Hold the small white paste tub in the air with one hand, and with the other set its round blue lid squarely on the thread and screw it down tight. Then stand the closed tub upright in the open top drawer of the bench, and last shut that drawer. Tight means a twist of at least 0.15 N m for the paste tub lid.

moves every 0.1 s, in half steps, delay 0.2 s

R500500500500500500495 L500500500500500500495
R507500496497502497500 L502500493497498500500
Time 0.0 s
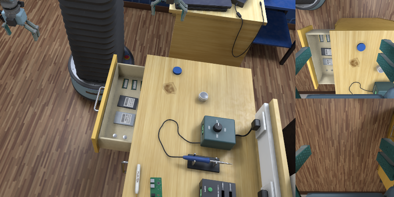C556 R367733491500600500599500487120e375694548 L534702501500600500599500487120e549666555

R517502489495508491486 L505502479492492500485
R529504481490514484500 L511502459484486501500
R540504473486518480487 L517502440477482502487
R547502471486520477500 L523502431473478501500
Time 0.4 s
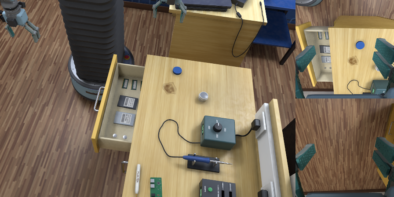C556 R370733490504600497598496483105e375694548 L534702498500600496600500491104e548667555

R552500470485522473487 L528502426472476499487
R550496471488524470500 L533498424470476498500
R547494474491524470487 L534496429469476497487
R549490476491524470500 L538494427468474495500
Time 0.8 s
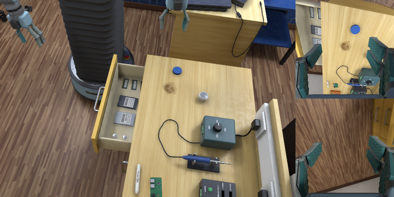C556 R380733484519597486593477470085e376695549 L540703484500598480600501506084e546669552

R547488477491522470500 L541494430469476494500
R546486478492522469500 L545492432469476494500
R543484478496522467500 L549490433468476492500
R541482480496522467500 L552490436469476491500
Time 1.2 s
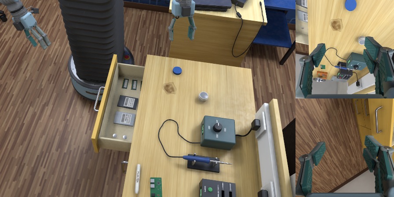C556 R390731479536590476579457457075e376695549 L548702469508592461597502523074e543671548

R541480480498522466500 L556488437469476488500
R539478482499522467500 L556486440469476485500
R537476484501520466500 L558486442469478485500
R536474485502520468500 L556486446469480482500
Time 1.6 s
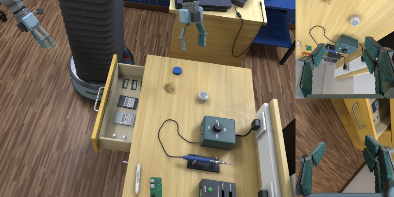C556 R399728474551580469560441446075e377696550 L560700456520582446592503538074e540672544

R533474485502520468500 L553486449471480481500
R526476489502516473500 L543486458475484483500
R519482490502512479500 L532486470480488485500
R510490496502506487500 L517492483487494490500
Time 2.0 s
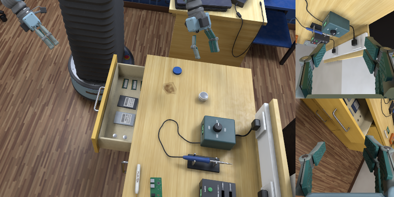C556 R406722471563568462536431438075e377697551 L571698444536567436586502550074e535673539

R504496499
R500498500500500497500 L501498499497498497500
hold
hold
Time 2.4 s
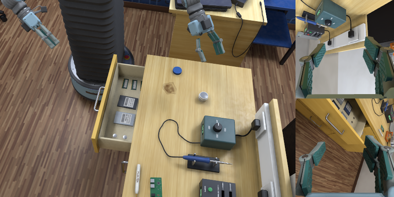C556 R408720470566564460529429435075e377697552 L574696441542561433585500553074e533673537

hold
R500502500 L499502501
R500510500e501512501 L499510501e500512500
R500522500e501526501 L500522500e500524500
R499536501e501540501 L500536500e500538500
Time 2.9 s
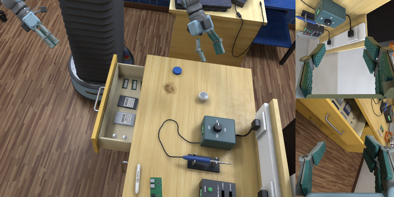C556 R408720470566563460528429435075e377697552 L574697441543560433584500554074e533674537

R500544500e500544503 L500542500e500544500
R500552500e500546503 L500552500e499546501
R500552500e500544503 L500552500e499546501
R499548501e500544503 L500548500e499546501
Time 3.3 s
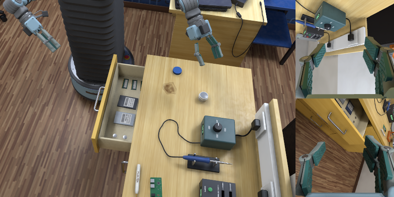C556 R408728470566563460528429435075e377704552 L574704441543560433584500554074e533681537

R499540501e501544501 L500540500e500542500
R500540500e501544501 L500538500e500542500
R500544500e501546501 L499542501e500544500
R500542500e500544500 L500542500e500544500
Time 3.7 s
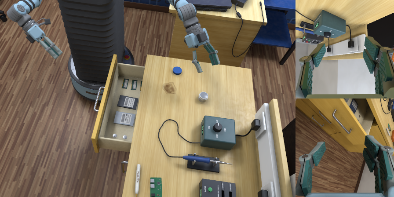C556 R408738470566563460528429435075e377713552 L574714441543560433584500554074e532690537

R500544500e501544501 L500544500e500544500
R500544500e501544501 L500542500e500544500
R500540500e500544500 L499540501e500542500
R499540501e500544500 L499542501e500544500
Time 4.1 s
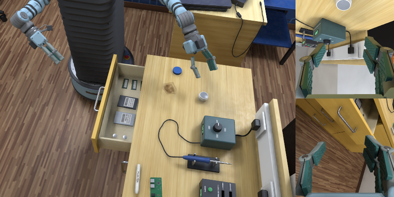C556 R408748470566563460528429435075e377723552 L574724441543560433584500554074e532700537

R500542500e500544500 L500542500e500542500
R500544500e501544501 L500542500e500544500
R500544500e501544501 L500542500e500544500
R499542501e500544503 L500542500e500542500
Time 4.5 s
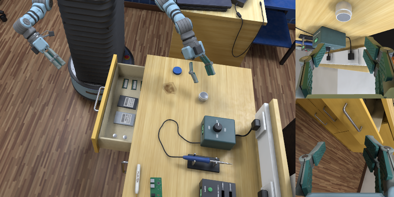C556 R408757470566563460528429435075e377732552 L574733441543560433584500554074e533709537

R499542501e500542500 L500542500e500542500
R500534500e500542500 L500534500e500540500
R500524500e500538497 L500524500e501534499
R500512500 L500512500
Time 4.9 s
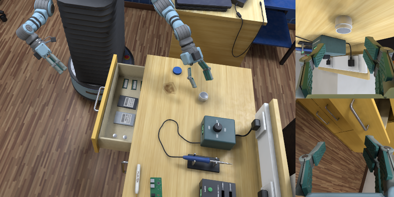C556 R408766470566563460528429435075e377741552 L574742441543560433584500554074e533718537

hold
hold
hold
L499502501
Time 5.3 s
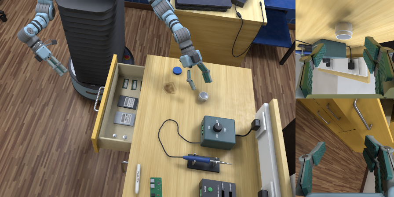C556 R408769470566563460528429435075e377746552 L574745441543560433584500554074e533722537

hold
L503510494
L507522485
L512532475
L515536469500500497489
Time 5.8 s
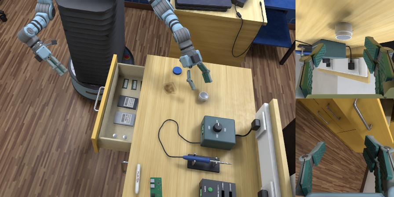C556 R408769470566563460528429435075e377746552 L575746441543560433584500554074e532722536

L513532473
L509522480500500500484
L506512489500500500500
L503504494499500499460
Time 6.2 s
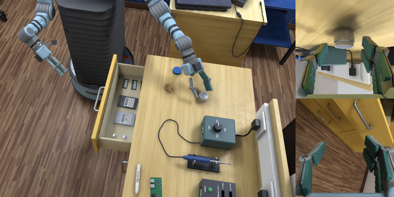C556 R408769470566563460528429435075e377746552 L578753435543560433585500553063e527718528

L500500497499500499460
L500502500500500500460
L501502499500500500490
L501502499500500500490
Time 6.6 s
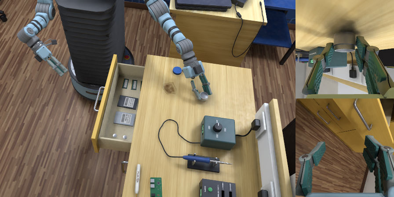C556 R408769470566563460528429435075e377746552 L578755434543560432585500553043e526714525

L500502500500500500490
hold
L500502500
hold
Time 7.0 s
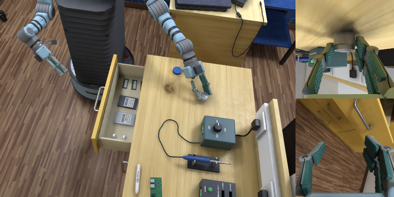C556 R408769470566563460528429435075e377746552 L579755433543560432585500553042e526714525

hold
R504498499500502497500 L496480499
R507492496500506492500 L486460494501504501500
R511486495503508486500 L455460482503512500500
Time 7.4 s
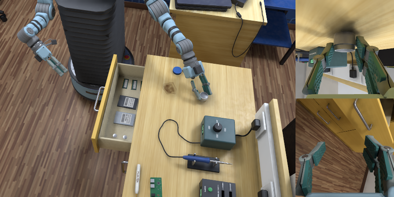C556 R408769470566563460528429435075e377746552 L578755433543560432585500553042e526714525

R513484493505508482500 L420474472501520499500
R513482493503510480500 L397492465501524499500
R514478492503512477500 L388502467501528499500
R516478493505512476500 L387508472501528499500
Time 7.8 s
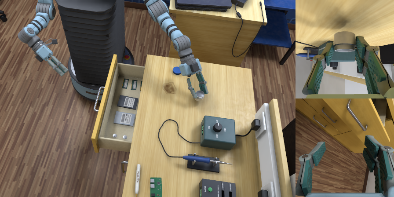C556 R411767469570558458519429433075e377746552 L570748430538561430588499547042e524716525

R516478493508512476500 L386508476501528501500
R513478493508510476500 L384506481501528501500
R513478493505510476500 L384504486501530501500
R510476493506510475500 L381502492500530503500
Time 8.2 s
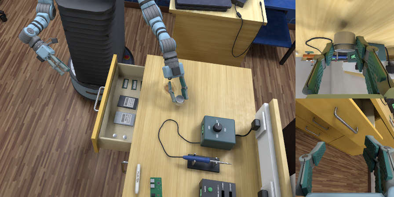C556 R414762467574548454501430429075e378747553 L546749424525562425596497529042e517722524

R510476493508510476500 L380502496500530503500
R510476493508510476500 L380498502499528501500
R509478495508510476500 L381498506497528503500
R507476493508510476500 L381494512497530503500
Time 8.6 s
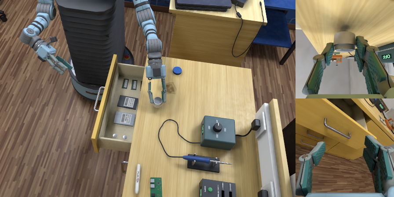C556 R416757466578537450484435425075e378747553 L522750421509562422599497510042e510727524

R506476494508508476500 L382492516499530504500
R506476494508508476500 L384488520499530504500
R503478494508508476500 L386486526496530504500
R503476494509508475500 L386482532496530504500
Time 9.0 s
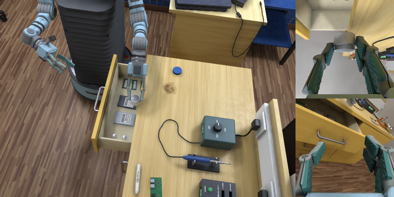C556 R418752464581527447468444423075e379747554 L497749423493561421600498490042e501733526

R501478496509508475500 L386480537494530506500
R501478496509508475500 L389476540494530506500
R500478494510506476500 L392472546491530505500
R500478494510506476500 L396468550491528505500
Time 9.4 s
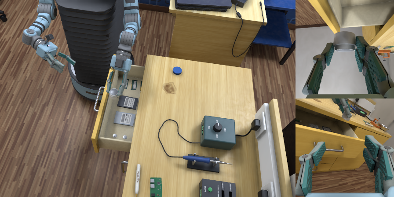C556 R419747463581516444455456422075e379748554 L474746430477558422596500471042e492738529

R497478494508506476500 L400464555491528505500
R499480496507506479500 L407462556491528508500
R499484496507506482500 L414460558491528508500
R499488499506504486500 L434466547491522505500
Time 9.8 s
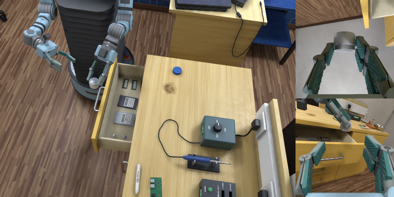C556 R419743462581507441445471422075e379748555 L453740440461553425589500454042e482742533

R499490499504502487500 L453474537493516504500
R499494499 L476486521496510504500
hold
hold
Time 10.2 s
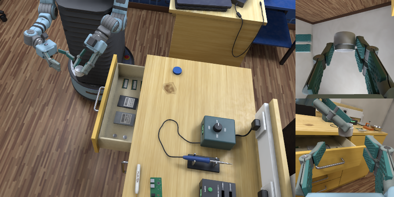C556 R418740461579500439440482422075e379748555 L438733449448547429581500441042e474744537

L500498500
hold
hold
L499498501
L499498501
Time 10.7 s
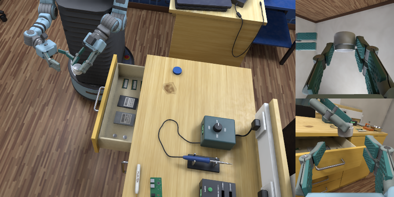C556 R418740461579500439440482422075e379748555 L437732450446546429579500439042e474744537

L499498501
hold
hold
R513500490
R526500478
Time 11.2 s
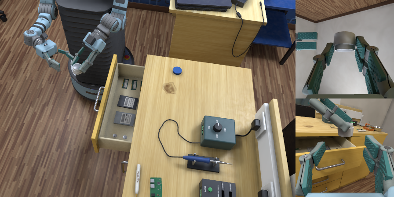C556 R418740461579500439440482422075e379748555 L437732450446546429579500439042e473744537

R542500465503500500500
R549500459
R547500460
R537500470501502501489
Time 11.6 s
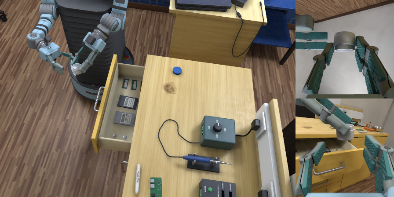C556 R425740455580500439440483422075e383746551 L437732450446546429580500439042e473744537

R527500479
R520500486501502501481
R513500490
R506500494500500500460
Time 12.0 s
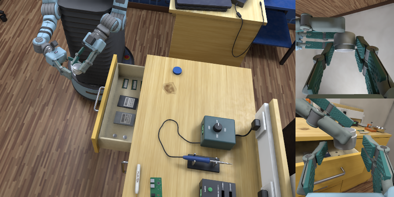C556 R432740449579500439440484422059e387740545 L437732450446546429580500439042e473744537

R501500499500500500460
R501500499500502500460
R501500499500502500490
R501500499500500500490
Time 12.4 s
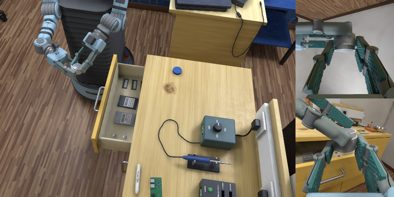C556 R433740448579500439440484422041e388739544 L437732450446546429579500439042e473744537

R500500500500500500490
hold
hold
hold
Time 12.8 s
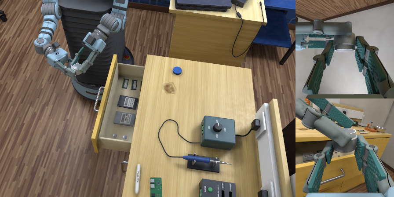C556 R433740448579500439440484422041e388739544 L437732450446546429579500439042e474744537

L500498500500500500524
hold
hold
R500498500
hold
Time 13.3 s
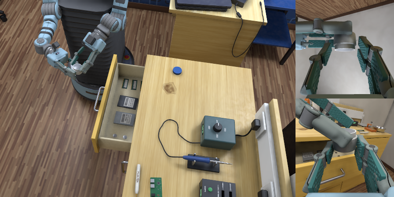C556 R434740448579500439440484422041e388739544 L437732450446546429579500439060e473744537

hold
L503490506
L510474513
L524460516504498499500
L541454516510496496500
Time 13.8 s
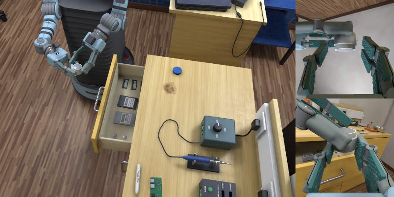C556 R434740448579500439440484422041e389739544 L437731451446546429579500439066e474744537

L559478504516492490500
L568520482524488488500
L577548468529484486500
L583554468529480486500
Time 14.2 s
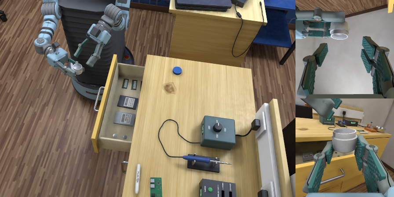C556 R433740448579500439440484422041e388739544 L445724454450552431582501442066e479741532

L591552474529478486500
L592546481529478486500
L596542485527476488500
L598538489527474488500
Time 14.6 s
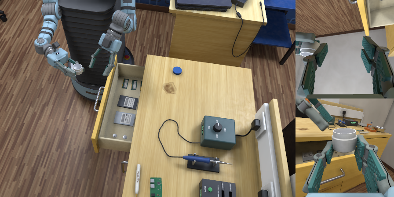C556 R434740448579500439440484422041e389739544 L462735447463569438588505453066e489736527

L602532494526472489500
L603528501527472491500
L605524505526470492500
L604522511526470492500
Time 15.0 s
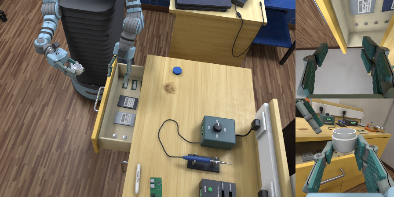C556 R434740448579500439440484422041e389739544 L482743445478583448595507470066e499731523

L602518516524470493500
L600514520523470495500
L597510526523470495500
L596508530523470495500
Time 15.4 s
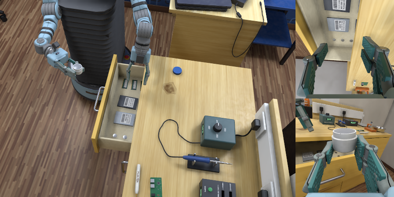C556 R434740448579500439440484422041e388739544 L504748447491592462599507492066e507724521

L595506536521468496500
L593502539521468499500
L590500544521468499500
L585498548521468499500
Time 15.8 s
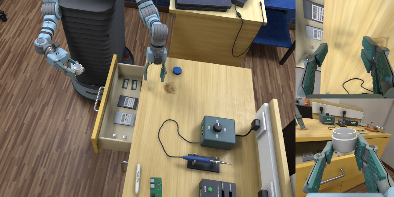C556 R434740448579500439440484422041e388739544 L524750453499597476599505515066e516718521

L578496550520468500500
L574494554520470503500
L561496549517474503500
L546496539513480502500
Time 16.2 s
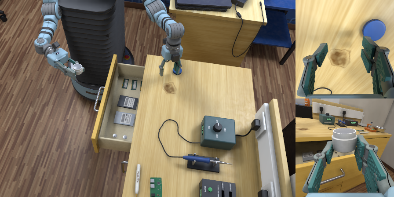C556 R434740448579500439440484422041e388739544 L541750463501600490593503537066e523712522

L529496525508486500500
hold
hold
L499500501
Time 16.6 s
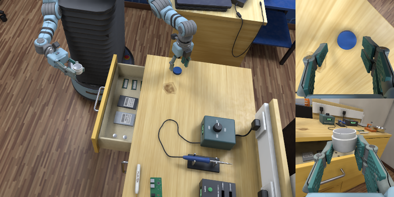C556 R434740448579500439440484422041e388739544 L552749471499600499586501551066e528708524

hold
hold
L500512500501500499500
L500526503
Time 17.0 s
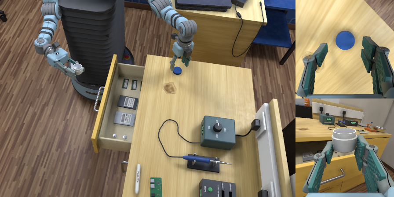C556 R434740448579500439440484422041e389739544 L552749471499600500586501552066e528708524

L500532503
L501530501499500499497
L500524500
L500518500499500499492
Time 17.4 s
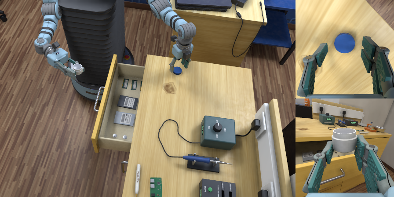C556 R434740448579500439440484422041e389739544 L552753472500600501586500552066e528709525

L500510500
L500504500500500500460
L499502501500500500460
L499502501500500500460
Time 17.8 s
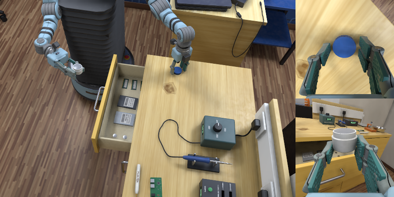C556 R434740448579500439440484422041e389739544 L552758471501600500586499552056e528712525

L500502500500500500490
L500502500500500500490
L500502500500500500490
hold
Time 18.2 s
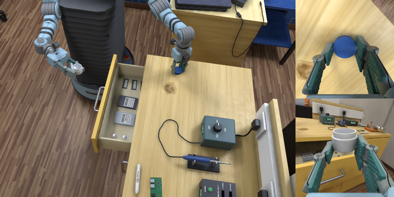C556 R434740448579500439440484422041e389739544 L552758472501600500586499552043e528712525

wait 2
L499482499500498500500
L489462494499494501500
L462460478499484504500
L433472462498472507500
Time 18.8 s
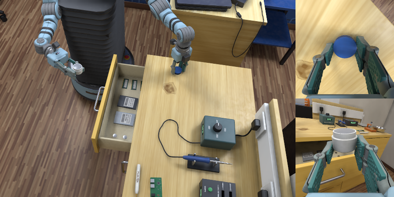C556 R434740448579500439440484422041e389739544 L552757471501600500585499552043e528711525

L416482453498466510500
L410488453498466510500
L405488453498464510500
L405484456498464507500
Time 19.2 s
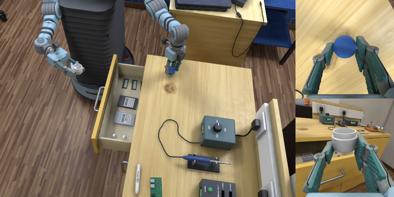C556 R434740448579500439440484422041e389739544 L540750464497600499575503566043e521708520

L403480460498464507500
L400478463498464507500
L400474465498464507500
L402472470498466507500
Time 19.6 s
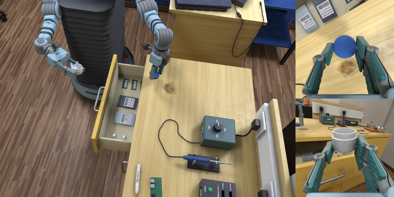C556 R434740448579500439440484422041e389739544 L520747455492600497554507584043e510704513

L400468474498468507500
L400466477500468506500
L400464482500466506500
L400462485500466506500
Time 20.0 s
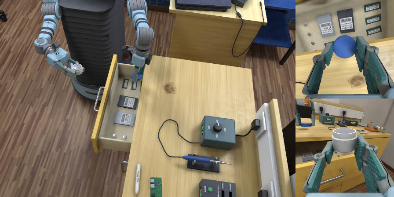C556 R434740448579500439440484422041e389739544 L498741448489599494531509595043e498700509

L401460490500468506500
L401458495500468503500
L400456499500468503500
L401456504499468504500
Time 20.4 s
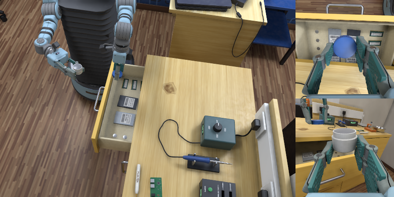C556 R434740448579500439440484422041e389739544 L477734444488599492506509599043e485693507

L402456508497470503500
L402462514499472501500
L403474524499476501500
L409488529500482503500
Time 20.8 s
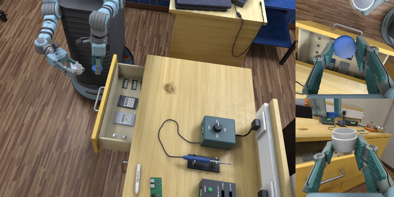C556 R434740448579500439440484422041e389739544 L456725445489599488482510598043e473686508

L436514520500490503500
L466530508
L490526501
hold
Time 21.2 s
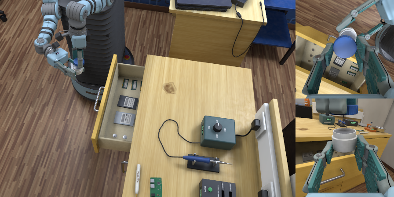C556 R433740448579500439440484422041e389739544 L438722449491599486469510594043e462685511

hold
hold
L497504500
L496510499501500501500
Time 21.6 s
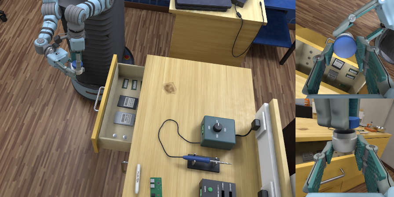C556 R434740448579500439440484422041e389739544 L437725449490599487469510594043e461688511

L497514497
L499512499500504500500
L500506500496528496500
L499504501493558493500
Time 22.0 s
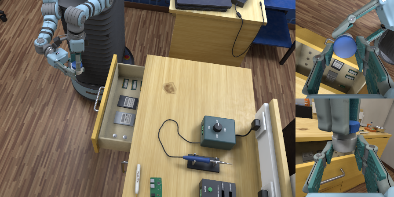C556 R434740448579500439440484422041e389739544 L436727449489599487469509595043e461687511

L500502500490584490500
L500502500490602487500
L500504500489610486500
L499504501488616484500
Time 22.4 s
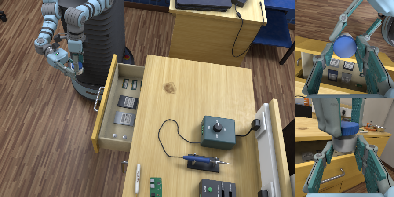C556 R433740448579501438439484422041e389739544 L436728449490599487506514599043e461688511

L499502501489612486500
L500500503489612486500
L500500503489610486500
L500500503489610486500
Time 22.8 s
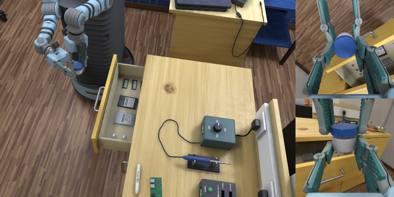C556 R433740448579500439440484422041e388739544 L436728449490599487577516561043e461688511

R500498500500500500500 L501502501489612486500
L501502501489612486500
L501500501489610486500
R500498500 L501500501489612486500
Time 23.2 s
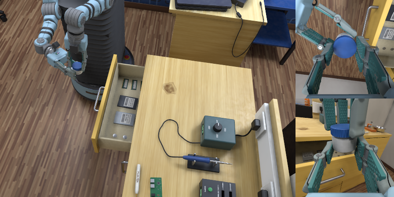C556 R434740448579501439440483422041e389739544 L436728449490599487598508483043e461689511

L501502501489610486500
L501502501489610486500
L500500500488612484500
L500500500488610484500
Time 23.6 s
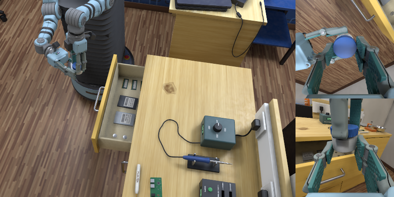C556 R434740448579501439440484422041e389739544 L436729449489599487556495417043e461689511

L500500500488612484500
L503502500489612486500
L501502499489610486500
L501500499489608486500
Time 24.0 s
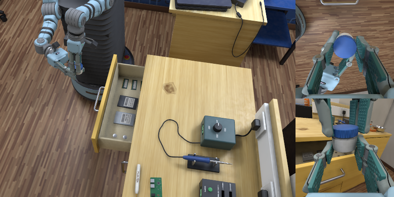C556 R434740448579501439440484422041e389739544 L436729449489599487476484404043e461689511

L500500500489598486500
L500500500490584487500
L500500500493560490500
L500500500496540493500
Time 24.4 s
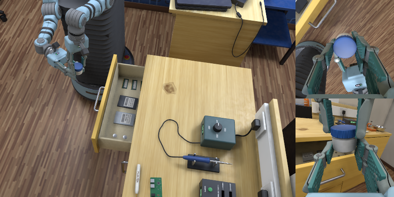C556 R434740448579501439439485422041e389739544 L436729449489599487414484451043e461688511

L500500500499520496500
hold
L501500501499500499500
L501500501499500499500
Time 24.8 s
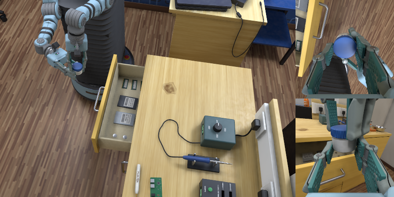C556 R433740448579500438439485422041e389739544 L436729449489599487403487481043e461687511

hold
L500500500500502497500
L500500500500510497500
L500500500499518496500
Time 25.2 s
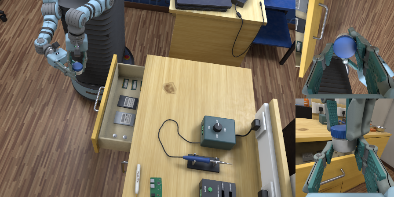C556 R434740448579500438439485422041e389739544 L436729449489599487403487482043e461689511

L500500500497514497500
hold
hold
hold
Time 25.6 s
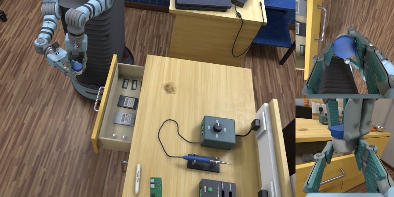C556 R433740448579500438439485422041e389739544 L436729449489599487401488492043e461688511

L500500500500510497500
L500500500499520496500
L500500500499516496500
hold
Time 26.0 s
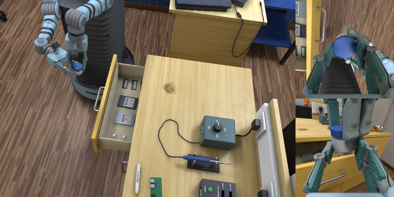C556 R433740448579500438439485422041e389739544 L436729449489599487401489498043e461688511

L500500500499500499500
hold
hold
L500500500499510496500
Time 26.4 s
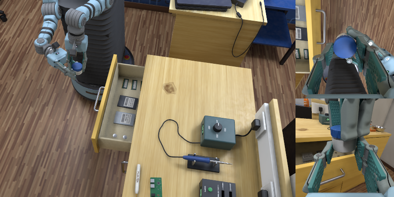C556 R433740448579500438439485422041e389739544 L436729449489599487401489503043e461688511

L500500500499520496500
L500500500497516497500
hold
hold
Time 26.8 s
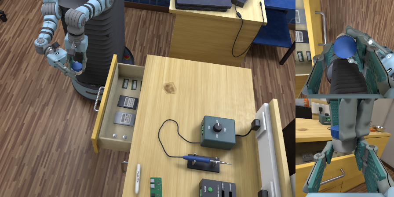C556 R433740448579500438439485422041e389739544 L436729449489599488401491512043e461687511

hold
R501500504499498501539
hold
L500500500
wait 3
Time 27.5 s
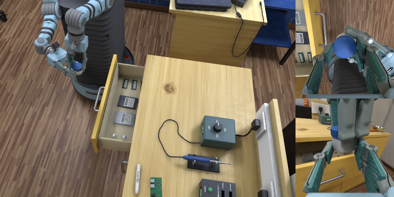C556 R434740448579500438439485422041e389739544 L436729449489599487401491513043e461688511

hold
hold
R491498505
R480498517
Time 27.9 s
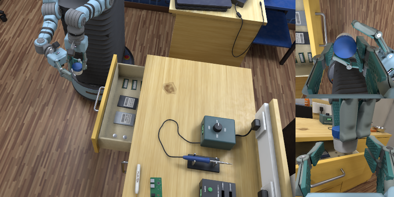C556 R434740448579500439440484422080e389739544 L436729449490599487401491513043e461688511

R463500530 L508504500500498500500
R445500544 L523514498503496500500
R432500554 L544530497506490500500
R427500559 L567544494508486500500
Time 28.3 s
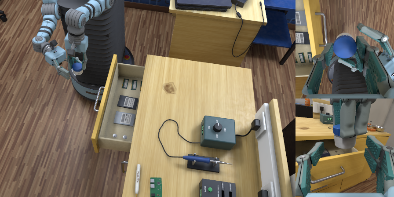C556 R429740452579501439440483422080e387742547 L437729449490599487401491512043e461689511

R428500558 L581552497507484499500
R432500557 L585554502507484499500
R442500550 L586556506507482496500
R457498536 L587554510509482495500
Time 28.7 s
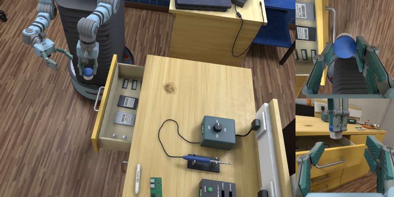C556 R414740463579501438439483422080e376750558 L449738448490599491400490503043e468696510

R474498522 L589552515509484495500
R490500510 L589550520507484493500
L587554524507486493500
L581556527506486492500
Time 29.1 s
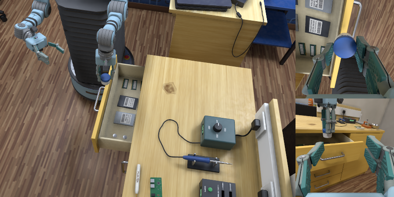C556 R404740471579501439440483422080e367752565 L468749450493600495401493490043e478707510

L570564530506488492500
L555576531504492493500
L536586532503496497500
L521590533501498499500
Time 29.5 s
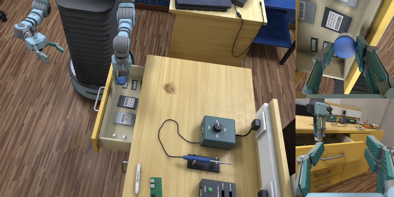C556 R404740471579500439440484422080e367752565 L485761455498600499402498480043e487718514

L511580529
L505558523
L503532514
L500512506
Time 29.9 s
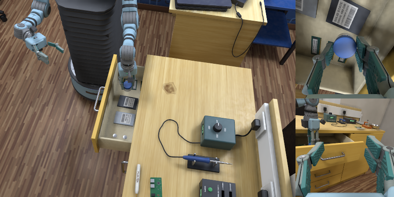C556 R404740471579500439440484422080e367752565 L490780462500600501402500478043e491729521

hold
hold
hold
L503514503
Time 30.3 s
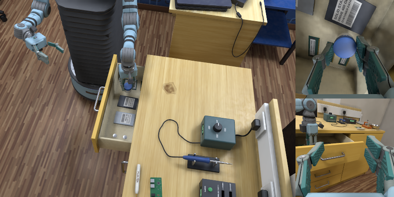C556 R404740471579500439440484422080e367752565 L490784463500600500402500478043e491732523

L506528506
L506534506497500500500
L503528503
L501524501
L500518500
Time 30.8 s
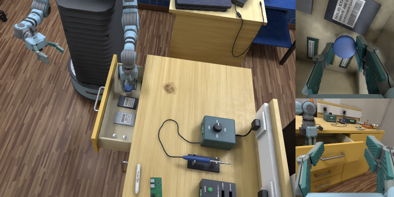C556 R404740471579500439440484422080e367752565 L491789464500600500402500478043e492733524

L500510500
hold
hold
hold
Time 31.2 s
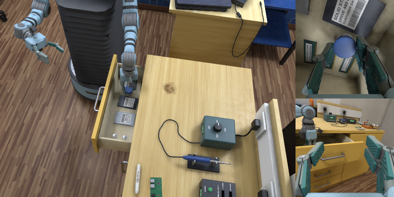C556 R404740471579500439440484422080e367752565 L491793464500600499402500478043e492734525

L499504501500500500521
hold
hold
hold
hold
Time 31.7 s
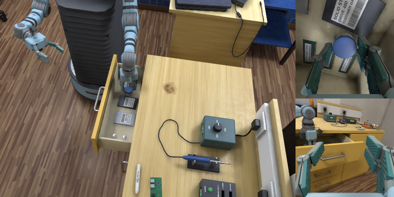C556 R404740471579500439440484422080e367752565 L491793464500600499402500478055e492734525

hold
L500488500
L501468499
L499440493500498500500
L495416483500494500500
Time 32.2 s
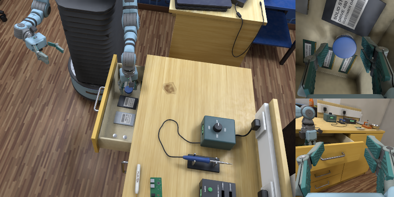C556 R404740471579500439440484422080e367752565 L491792464500600499402500478064e492734525

L492400472499492499460
L489400466497490500460
L475408460494492497460
L453426457490498490460
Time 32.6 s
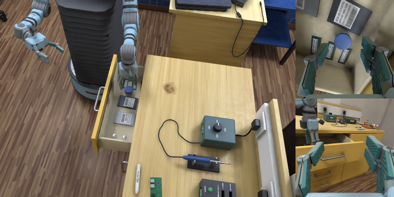C556 R404740471579500439440484422080e367752565 L490776461500600498403500475064e491730521

L430454459486508483462
L416484464483516477500
L410500470481522474500
L410502476479524476500
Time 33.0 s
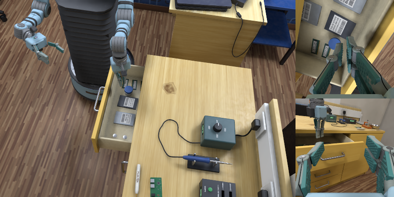C556 R404740471579500439440484422080e367752565 L482761453506599491404504474000e483720515

L414498480479524478500
L413498484479524478500
L428518489482520484500
L459550495489512491500
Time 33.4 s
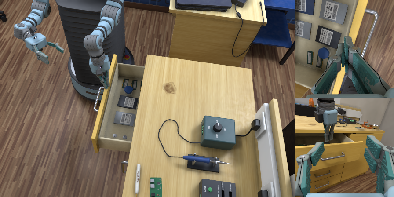C556 R404740471579500439440484422080e367752565 L464761447521595477403519488000e466718517

L484568498494506497500
L496562499
L499540499
L500520500
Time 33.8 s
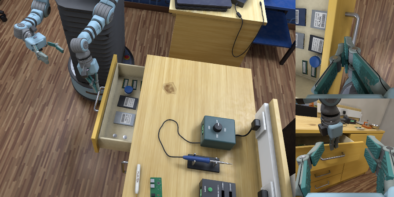C556 R404740471579500439440484422080e367752565 L454769445527591467404527495000e459719521

hold
hold
hold
hold
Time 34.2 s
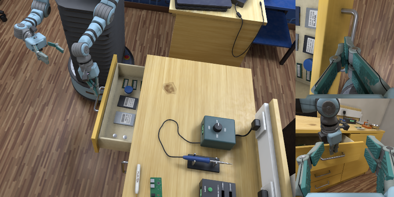C556 R404740471579500439440484422080e367752565 L453775445526591467404526495000e459720521

hold
L501500499
hold
hold
L500500500
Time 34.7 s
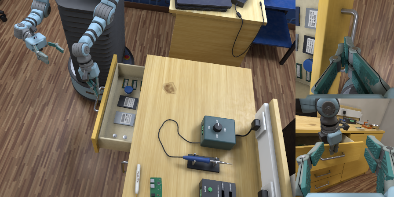C556 R404740471579500439440484422080e367752565 L454775445526591467404526495000e459720521

hold
L503500500
L513500499499498499500
L526500498497494500500
L543500495496492499500
L555500494493490498500
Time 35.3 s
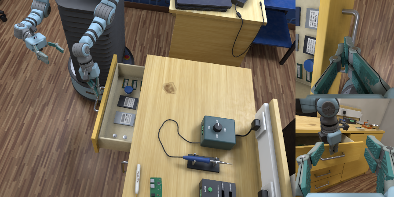C556 R404740471579500439440484422080e367752565 L455775445527590466404526495000e460720521

L568502493493488496500
L579502490492486494500
L585502490492486494500
L585502490494488494500
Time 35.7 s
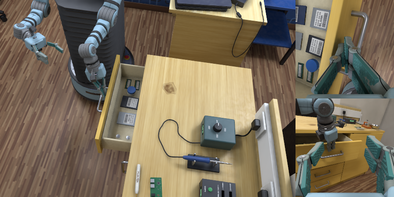C556 R403740471579500439440484422080e367752565 L464775444529589464404526488000e464725522

L585500490494488494500
L585500493493488493500
L582500493495490491500
R501498501 L579500493496492490500
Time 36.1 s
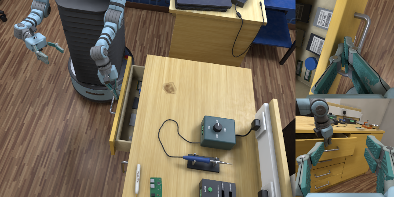C556 R404740471579500439440484422080e367752565 L480775441534586463406528479000e472729522

L577500493496492493500
L568500493494492494500
L554500495
L540500498499494499500
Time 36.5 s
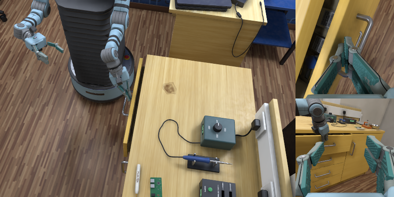C556 R404740471579500439440484422080e367752565 L494775440540583461409531473000e479730522

L530500499
L528500501499496499500
L521500502
L517500500
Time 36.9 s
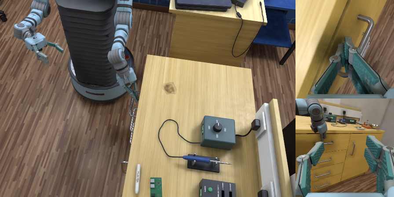C556 R404740471579500439440484422080e367752565 L502775439541582461410531470000e483729521

hold
hold
L497488503
L476472507500496497540
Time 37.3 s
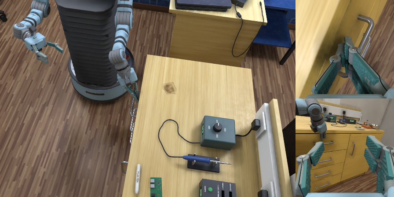C556 R403740471579500439440484422080e367752565 L502775439541582461410531470000e484730521

L443456510500498500540
L422448511500500500540
L425454508501500499540
L446466505501498499540
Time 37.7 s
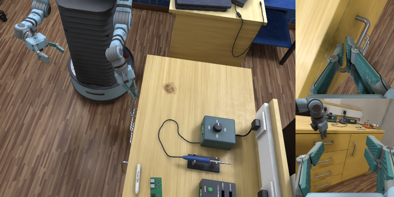C556 R405740471579500439440483422080e367752564 L498770440542582461410531469012e480730522

L472482502
L490494501500500500500
L500500500
L503500500
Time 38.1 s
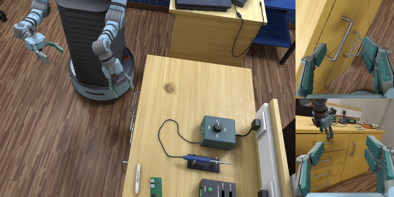C556 R404740471579500439440484422080e367752565 L486763441543582461411532469070e472728521

L503500500500500500460
L507508502499502493460
L514518500497504486460
L520530500495510477471
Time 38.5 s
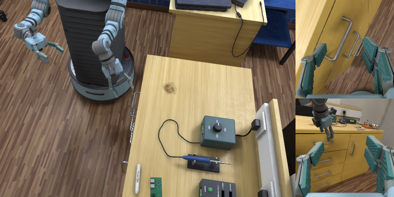C556 R404740471579500439440484422080e367752565 L486763441543582461410532469069e472728521

L524536502492514472500
L523538503492518469500
L518534505494520467500
L514532506494520467500
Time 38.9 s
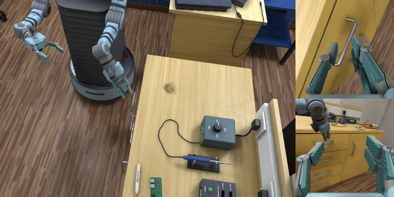C556 R404740471579500439440484422080e367752565 L490768441551574456414544473027e472732525

L508532506495522469500
L501532507496524470500
L497530508499524470500
L499530504502524473500
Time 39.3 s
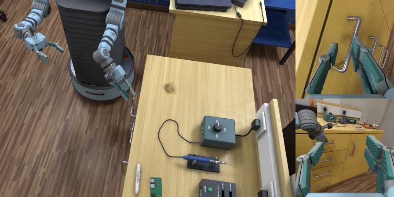C556 R404740471579500439440484422080e367752565 L493775442560559445423562483027e471739532

L504530496503522477500
L513524488506516483500
L517518481507510490500
L519516479507506493500
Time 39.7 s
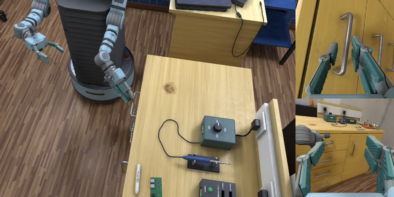C556 R404740471579500439440484422080e367752565 L493782442560548436435576496027e471744537

L517514481507506493500
L510508487
hold
hold
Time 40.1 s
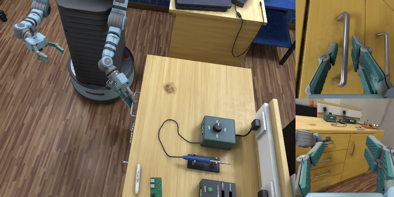C556 R404740471579500439440484422080e367752565 L497786438560547435441581504027e474740532

L500500500500500500472
hold
hold
hold
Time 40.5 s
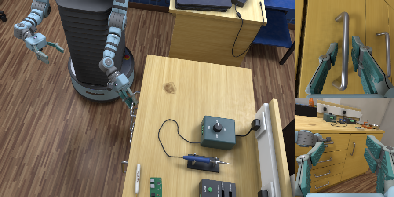C556 R404740471579500439440484422080e367752565 L498786438560547435441581504024e474739531

hold
hold
hold
hold
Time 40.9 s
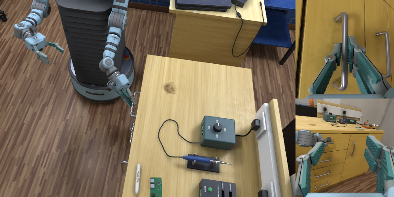C556 R404740471579500439440484422080e367752565 L498786438559548435441581506011e474739531

L482496504498494507500
L460496505500492514500
L436496509500490520500
L422496511501490521500
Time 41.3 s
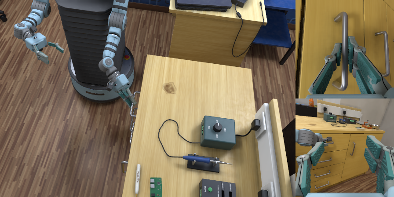C556 R404740471579501439440484422080e367752565 L496786438559551437439579507011e474739531

L416496511502490523500
L416496511502492523500
L419496508502492526500
L419496508504492530500
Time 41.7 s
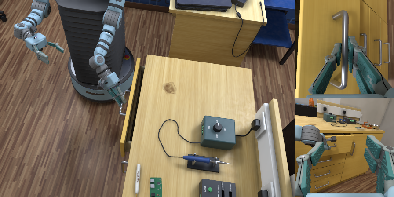C556 R404740471579500439440484422080e367752565 L482786440554561443428569507012e468735529

R500500500 L419496508505492534500
L422498508505492534500
L421498507505494534500
L421498507505494534500
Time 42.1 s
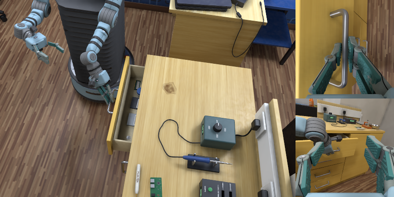C556 R404740471579500439440483422080e367752565 L468786441542575450416553508012e463730526

L433498506502494528500
L452500502500494520500
R497500500 L472500499497494511500
L484500498496496507500
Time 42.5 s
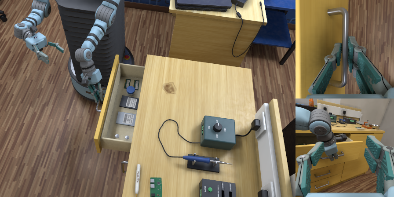C556 R404740471579500439440483422080e367752565 L455785443527585455407535510012e460725524

hold
L492500497
L492500497496494504516
hold
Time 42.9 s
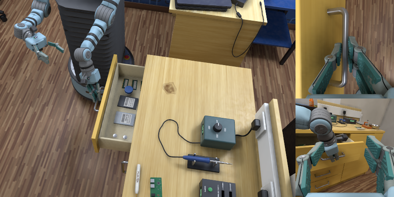C556 R404740471579500439440483422080e367752565 L453785443525586456406533510011e459725524

hold
hold
L501498501
L500486506498496507500
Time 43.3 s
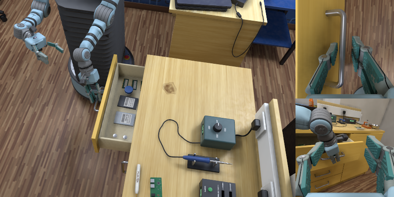C556 R404740471579500439440484422080e367752565 L452785443525586455405531508028e459724524

L496470510500494514500
L493450515500492523500
L493434521502490528500
L498426521504488533500
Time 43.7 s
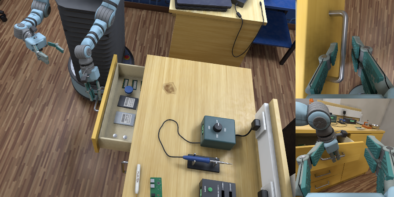C556 R404740471579500439440484422080e367752565 L451781444520587455403524504028e459728526

L508426517506486530538
L544444508514484520500
L582462499522482512500
L602470496524482508500
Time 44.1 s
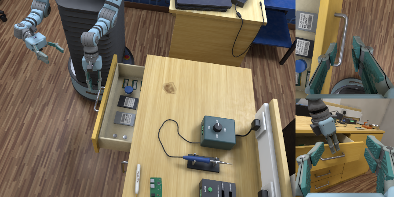C556 R404740471579500439440484422080e367752565 L452765448504591458400502496036e462733529

L606468501525482506500
L603462506525482506500
L599464513524482508500
L584496524521484507500
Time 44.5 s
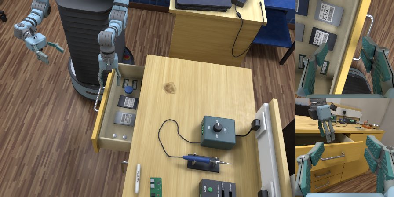C556 R404740471579500439440484422080e367752565 L472759448502596474401498483066e476727520

L566536534521488505500
L542572538520492503500
L519590537513498502500
L509596541511500500500
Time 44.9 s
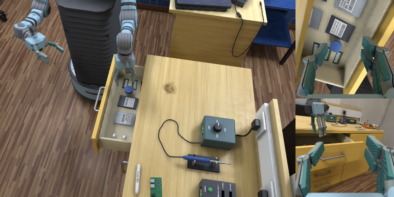C556 R404740471579500439440484422080e367752565 L488761454499599488404496473066e489723517

L506592544510500499500
L504570535506498500500
L502548526504500501500
L503524514503500500500
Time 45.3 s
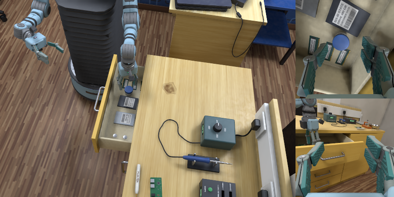C556 R404740471579500439440484422080e367752565 L490781462499600497404498472066e492731523

hold
hold
hold
hold
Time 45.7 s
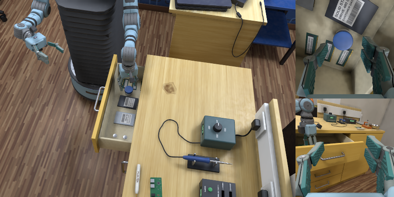C556 R404740471579500439440484422080e367752565 L490785465499600498404498472066e492735526

L504516499501500499500
L506532497504500496500
L504534499503500497497
L501524499500500500490
L501514499
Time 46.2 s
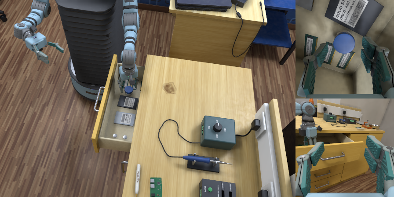C556 R404740471579500439440484422080e367752565 L491790465500600500404500472066e492734525

L501506499499500499460
L500502500499500499460
L500502500500500500460
L500502500500500500490
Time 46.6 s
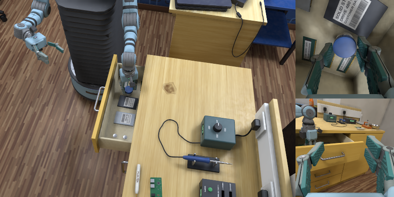C556 R404740471579500439440484422080e367752565 L491793464500600500404500472044e492733524

L500502500500500500490
L500502500500500500490
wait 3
R500500500500500500495 L500480500
L500454497
L499424487
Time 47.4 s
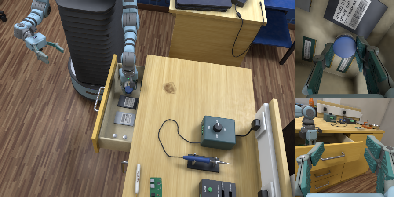C556 R404740471579500439440484422080e367752565 L491793464500600500404500472043e491733524

L495404477500500500500
L488394467499500501500
R500500500 L480396464497498503500
L458400462499494504500
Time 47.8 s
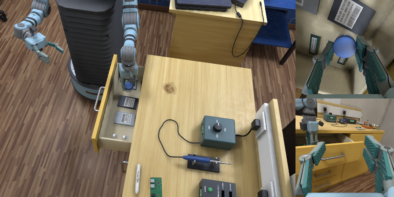C556 R404740471579500439440484422075e367752565 L491779462500600499404500472043e492730522

L438414465497488506500
L420430469496484507500
L407440473493484510500
L401442478493484510500
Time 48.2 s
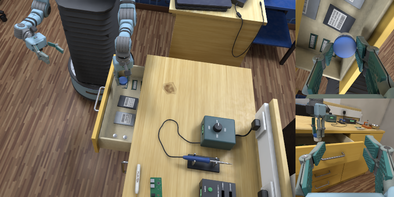C556 R404740471579500439440484422075e367752565 L483759454498600498406497467043e486717514

R501500499 L404442484494484508500
R514500489 L403438488494482508500
R529500478 L404438492494484508500
R546500464 L407438498496484507500
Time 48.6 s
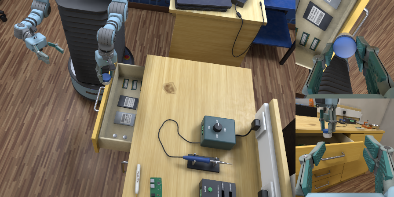C556 R404740471579500439440484422075e367752565 L463746449493600493411491456043e475706510

R555500456 L414440502496486504500
R549500461 L429450504496488504500
R537500472 L449464505496492504500
R519500488 L474482505
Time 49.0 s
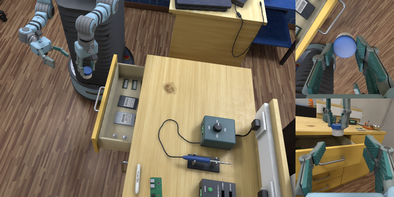C556 R413740464579500439440483422075e375750558 L443734449491599489417486446043e465694510

R507500496
R500500500
hold
hold
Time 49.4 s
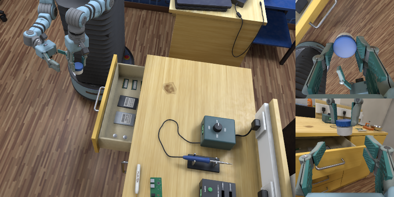C556 R418740460579500439440484422075e379748555 L436729449489599487419483444043e461691511

hold
R513500490 L500498500
R527498479
R543498467
R552500461500502503500
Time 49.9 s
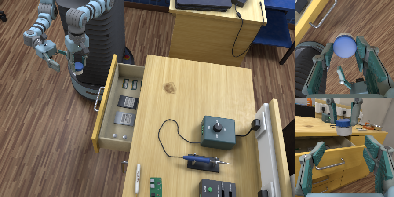C556 R419740460579500439440483422075e380748554 L437729449489599487419484444043e461690511

R550500463
R540500470500500503489
R529500478
R520500483500502500485
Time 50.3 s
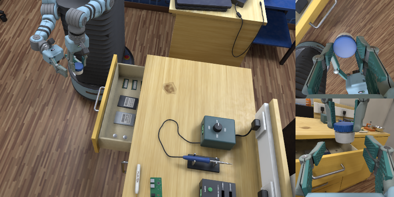C556 R429740452579500439440483422075e386743548 L437729449489599487419483444043e461690511

R513500490
R507500496501502501460
R501498499501500501460
R501498499500500500460
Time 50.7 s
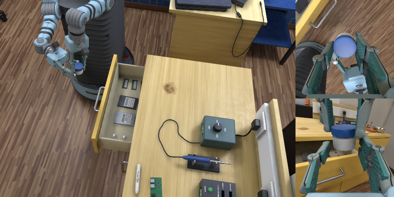C556 R433740449579500439440483422056e388739544 L437729449489599487419484444043e461690511

R501500499500500500490
R500500500500500500490
R500500500500500500490
hold
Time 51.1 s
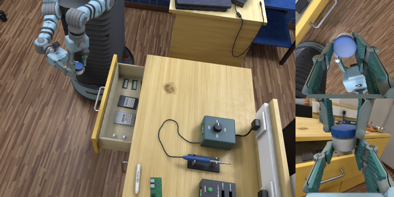C556 R434740448579501439440483422041e389739544 L437729449489599487419484444043e461690511

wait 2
L499498501499516499500
L499498501497528497500
L499500501497522497500
hold
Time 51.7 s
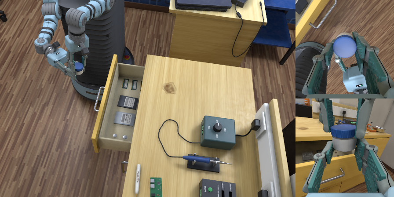C556 R434740448579501439440483422041e389739544 L437729449489599487417484447043e461690511

hold
L500498503499518499500
L500498503497530497500
L499500501497524497500
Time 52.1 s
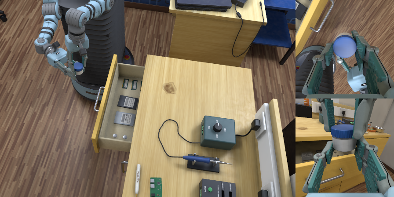C556 R434740448579500438439483422041e389739544 L437729449489598486412484455043e461691511

hold
hold
L499498501499520499500
L499498501499534496500
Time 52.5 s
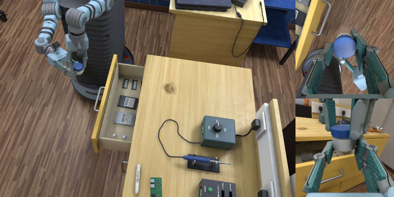C556 R434740448579500438439483423041e389739544 L437729449489598486407485468043e461691511

L500500503497526497500
L501500501
hold
hold
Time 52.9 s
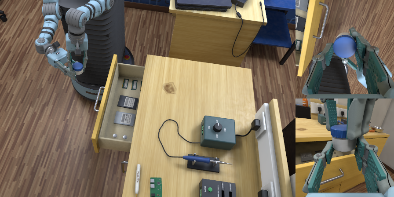C556 R434740448578500437438483423041e389740545 L436729449489598486403486481043e461691511

R501498501500496503540
hold
L499498501500504497500
L500498500
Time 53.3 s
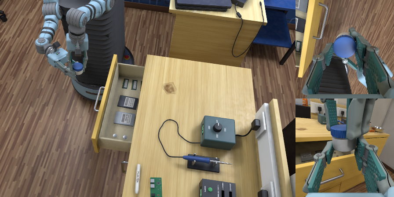C556 R434740448578500437438483423042e389739544 L437729449488598486403486482043e461691511

hold
hold
R497500503
R486500511
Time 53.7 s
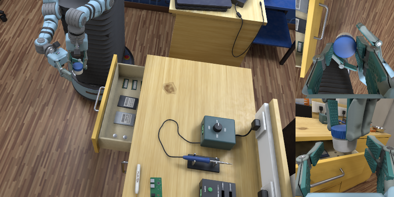C556 R434740448579501438440483422081e389739544 L437729449490599487402487484043e461690511

R471500522 L501500501
R453498537 L516510499
R438498551 L534522498503498500500
R431498558 L557538495506496500500
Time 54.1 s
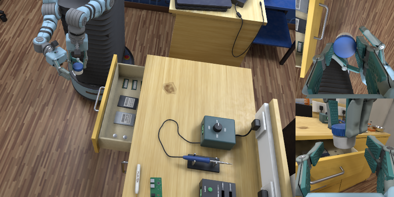C556 R431740450579501438439483422081e387741546 L437729449489599487402487483043e461690511

R428500561 L575550494507496499500
R428498558 L586556498506496497500
R437498552 L588554502506496494500
R451498541 L588554507506498494500
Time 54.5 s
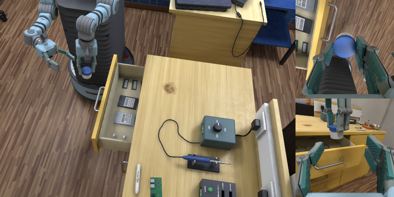C556 R416740462578502438439483423081e378749557 L448736448489599490403488481043e468697510

R464500529 L589552512506498494500
R481500515 L592552517504498493500
L589550520506498492500
L587554524507498490500
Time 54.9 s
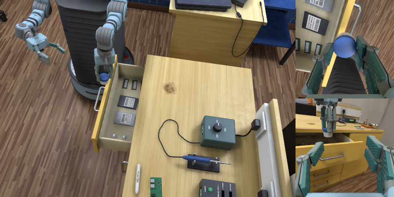C556 R405740471579501438439482422081e368752564 L466748449492599493403491479043e478708511

L580558528506500492500
L563568531504500493500
L545580532506500494500
L528590535
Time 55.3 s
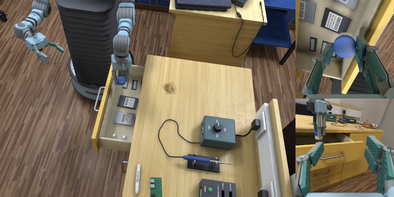C556 R404740471579501439440483422081e367752565 L485760455498600497403497478043e488718514

L513586534
L505568528
L504548521
L501522510
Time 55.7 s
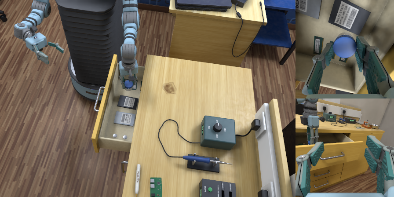C556 R404740471579501439440483422081e367752565 L491778461500600500402500478043e492729521

hold
hold
hold
hold
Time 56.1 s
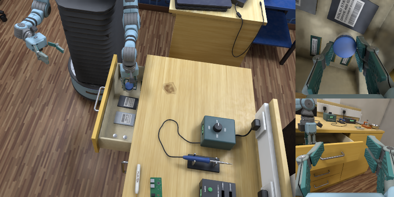C556 R404740471579501439440483422081e367752565 L492784464500600500402500478043e493733524

L499514501
L497528503503500500500
L497532503
L499528501
L500524500
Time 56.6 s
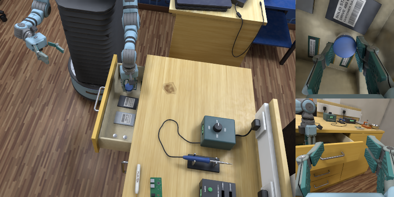C556 R404740471579501439440482422081e367752565 L491788465500600501402500478043e492733524

L500518500
L500510500
hold
hold
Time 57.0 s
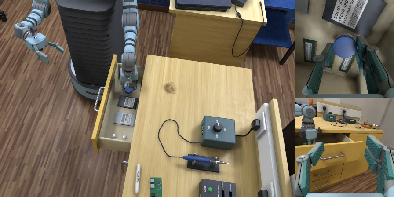C556 R404740471579501439440482422081e367752565 L491793465500600501402500478043e491733524

hold
L500502500500500500521
hold
hold
L501500501
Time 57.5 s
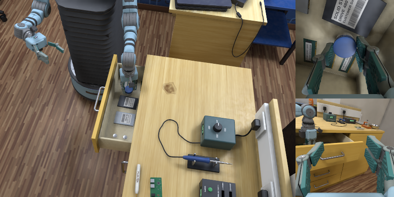C556 R404740471579501439440482422081e367752565 L491793465500600501402500478047e491733524

L501500501
hold
L500488500
L500468500
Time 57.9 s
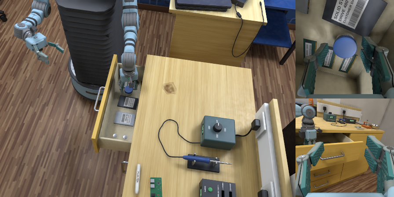C556 R404740471579501439440482422081e367752565 L491793465500600501402500478064e491733524

L499442493499498501500
L496416482499494501500
L492402472497492500460
L488398464497490500460
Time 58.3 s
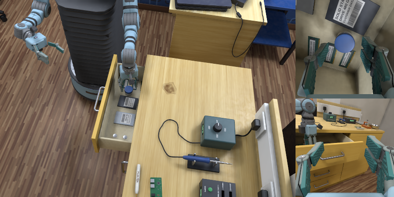C556 R404740471579501439440483422081e367752565 L491784464500600500403500477064e492733524

L474408458496494496460
L453426457490498490460
L432456458486506483466
L417484463482516478500
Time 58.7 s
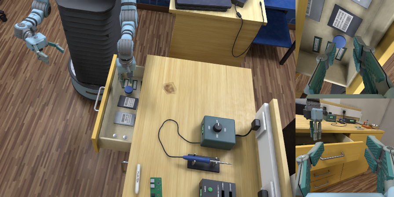C556 R404740471579501439440482422081e367752565 L488765456502600496404501472024e489723517

L411500471481522474500
L411502477479524476500
L413498478479524478500
L414500483479524478500
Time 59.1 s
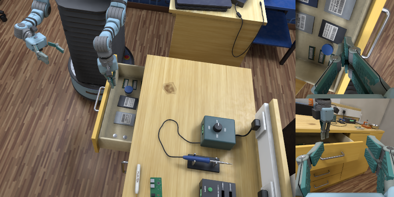C556 R404740471579501439440483422081e367752565 L471761448517597484403514482000e474718515

L432518487482520484500
L462550495489512491500
L484566498
L496562499
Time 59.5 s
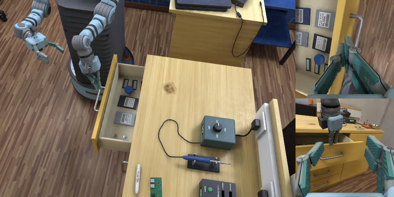C556 R404740471579501439440483422081e367752565 L455764445526591469404526494000e460718519

L500540500
L500518500
hold
L500502500
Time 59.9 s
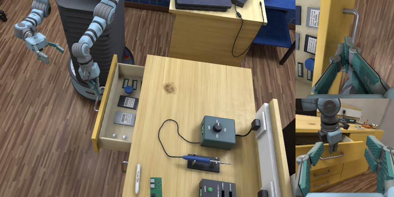C556 R404740471579501439440483422081e367752565 L454775445527591468404527495000e459719520

hold
hold
L513500499497498500500
L527500496494496500500
L543500495494492500500
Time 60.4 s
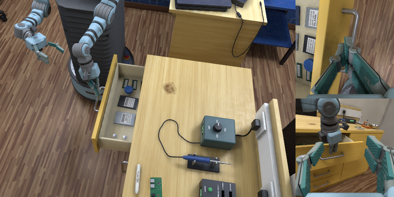C556 R404740471579501439440483422081e367752565 L454775445526591467404526495000e460719520

L552502494494490497500
L567502491493488496500
L579502490493488496500
R506498500 L588502490492488494500
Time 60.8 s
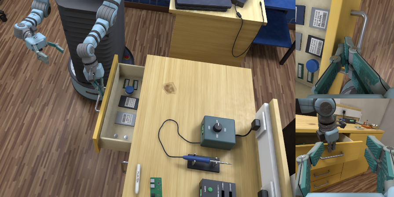C556 R404740471579501439440483422081e367752565 L461775444528590465404526490000e463724522

L586502492493488493500
L584502492493488493500
L584502492495488491500
L582500493496490493500
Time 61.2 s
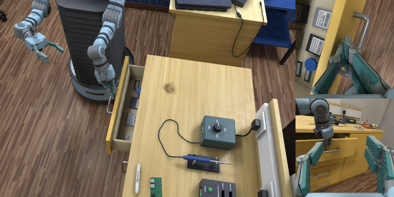C556 R404740471579501439440483422081e367752565 L476775442533587462406527481000e470728522

L582500490496490493500
L575500492496492493500
L568500493496492493500
L554500495
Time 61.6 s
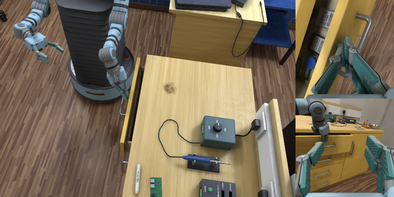C556 R404740471579501439440483422081e367752565 L491775440538584462408530475000e478730522

L540500498497494497500
L531500498
L530500499499496499500
hold
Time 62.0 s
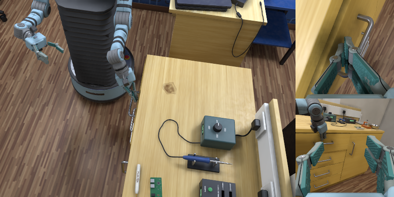C556 R404740471579501439440483422081e367752565 L501776439541582461410531471000e483730521

hold
hold
L497488503
L476472507499498499540
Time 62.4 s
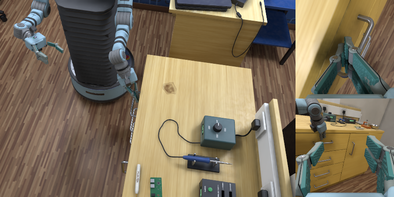C556 R403740471579501439440483422081e367752565 L502776439541582461410531470000e484730521

L443456510500498500540
L423448510501498499540
L425454508501498499540
L446468505500500500536
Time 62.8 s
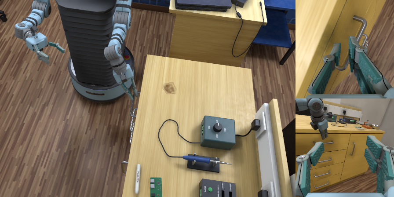C556 R405740471579501439440482422081e367752565 L495769440542582461410531469024e480730522

L473484504
hold
hold
R503500500
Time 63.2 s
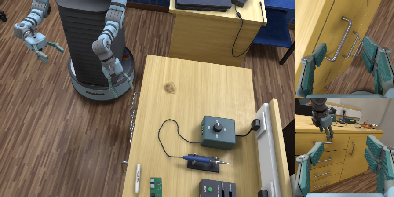C556 R404740471579501439440483422081e367752565 L486763441542582461410531469070e472728522

L500498500
hold
hold
hold
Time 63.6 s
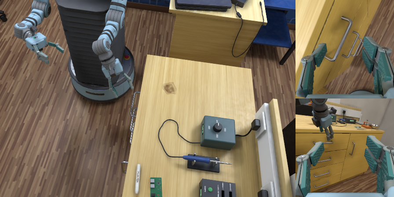C556 R404740471579501439440483422081e367752565 L486763441542582461410531469070e472728522

hold
hold
hold
R500500500
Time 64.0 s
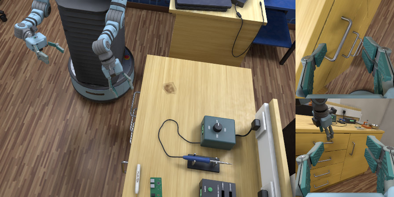C556 R404740471579501439440483422081e367752565 L486763441542582461410531469070e472728521

hold
hold
hold
hold
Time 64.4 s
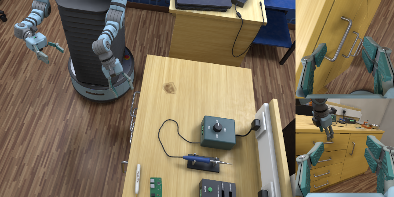C556 R404740471579501439440483422081e367752565 L486763441542582461410531469070e472728521

done
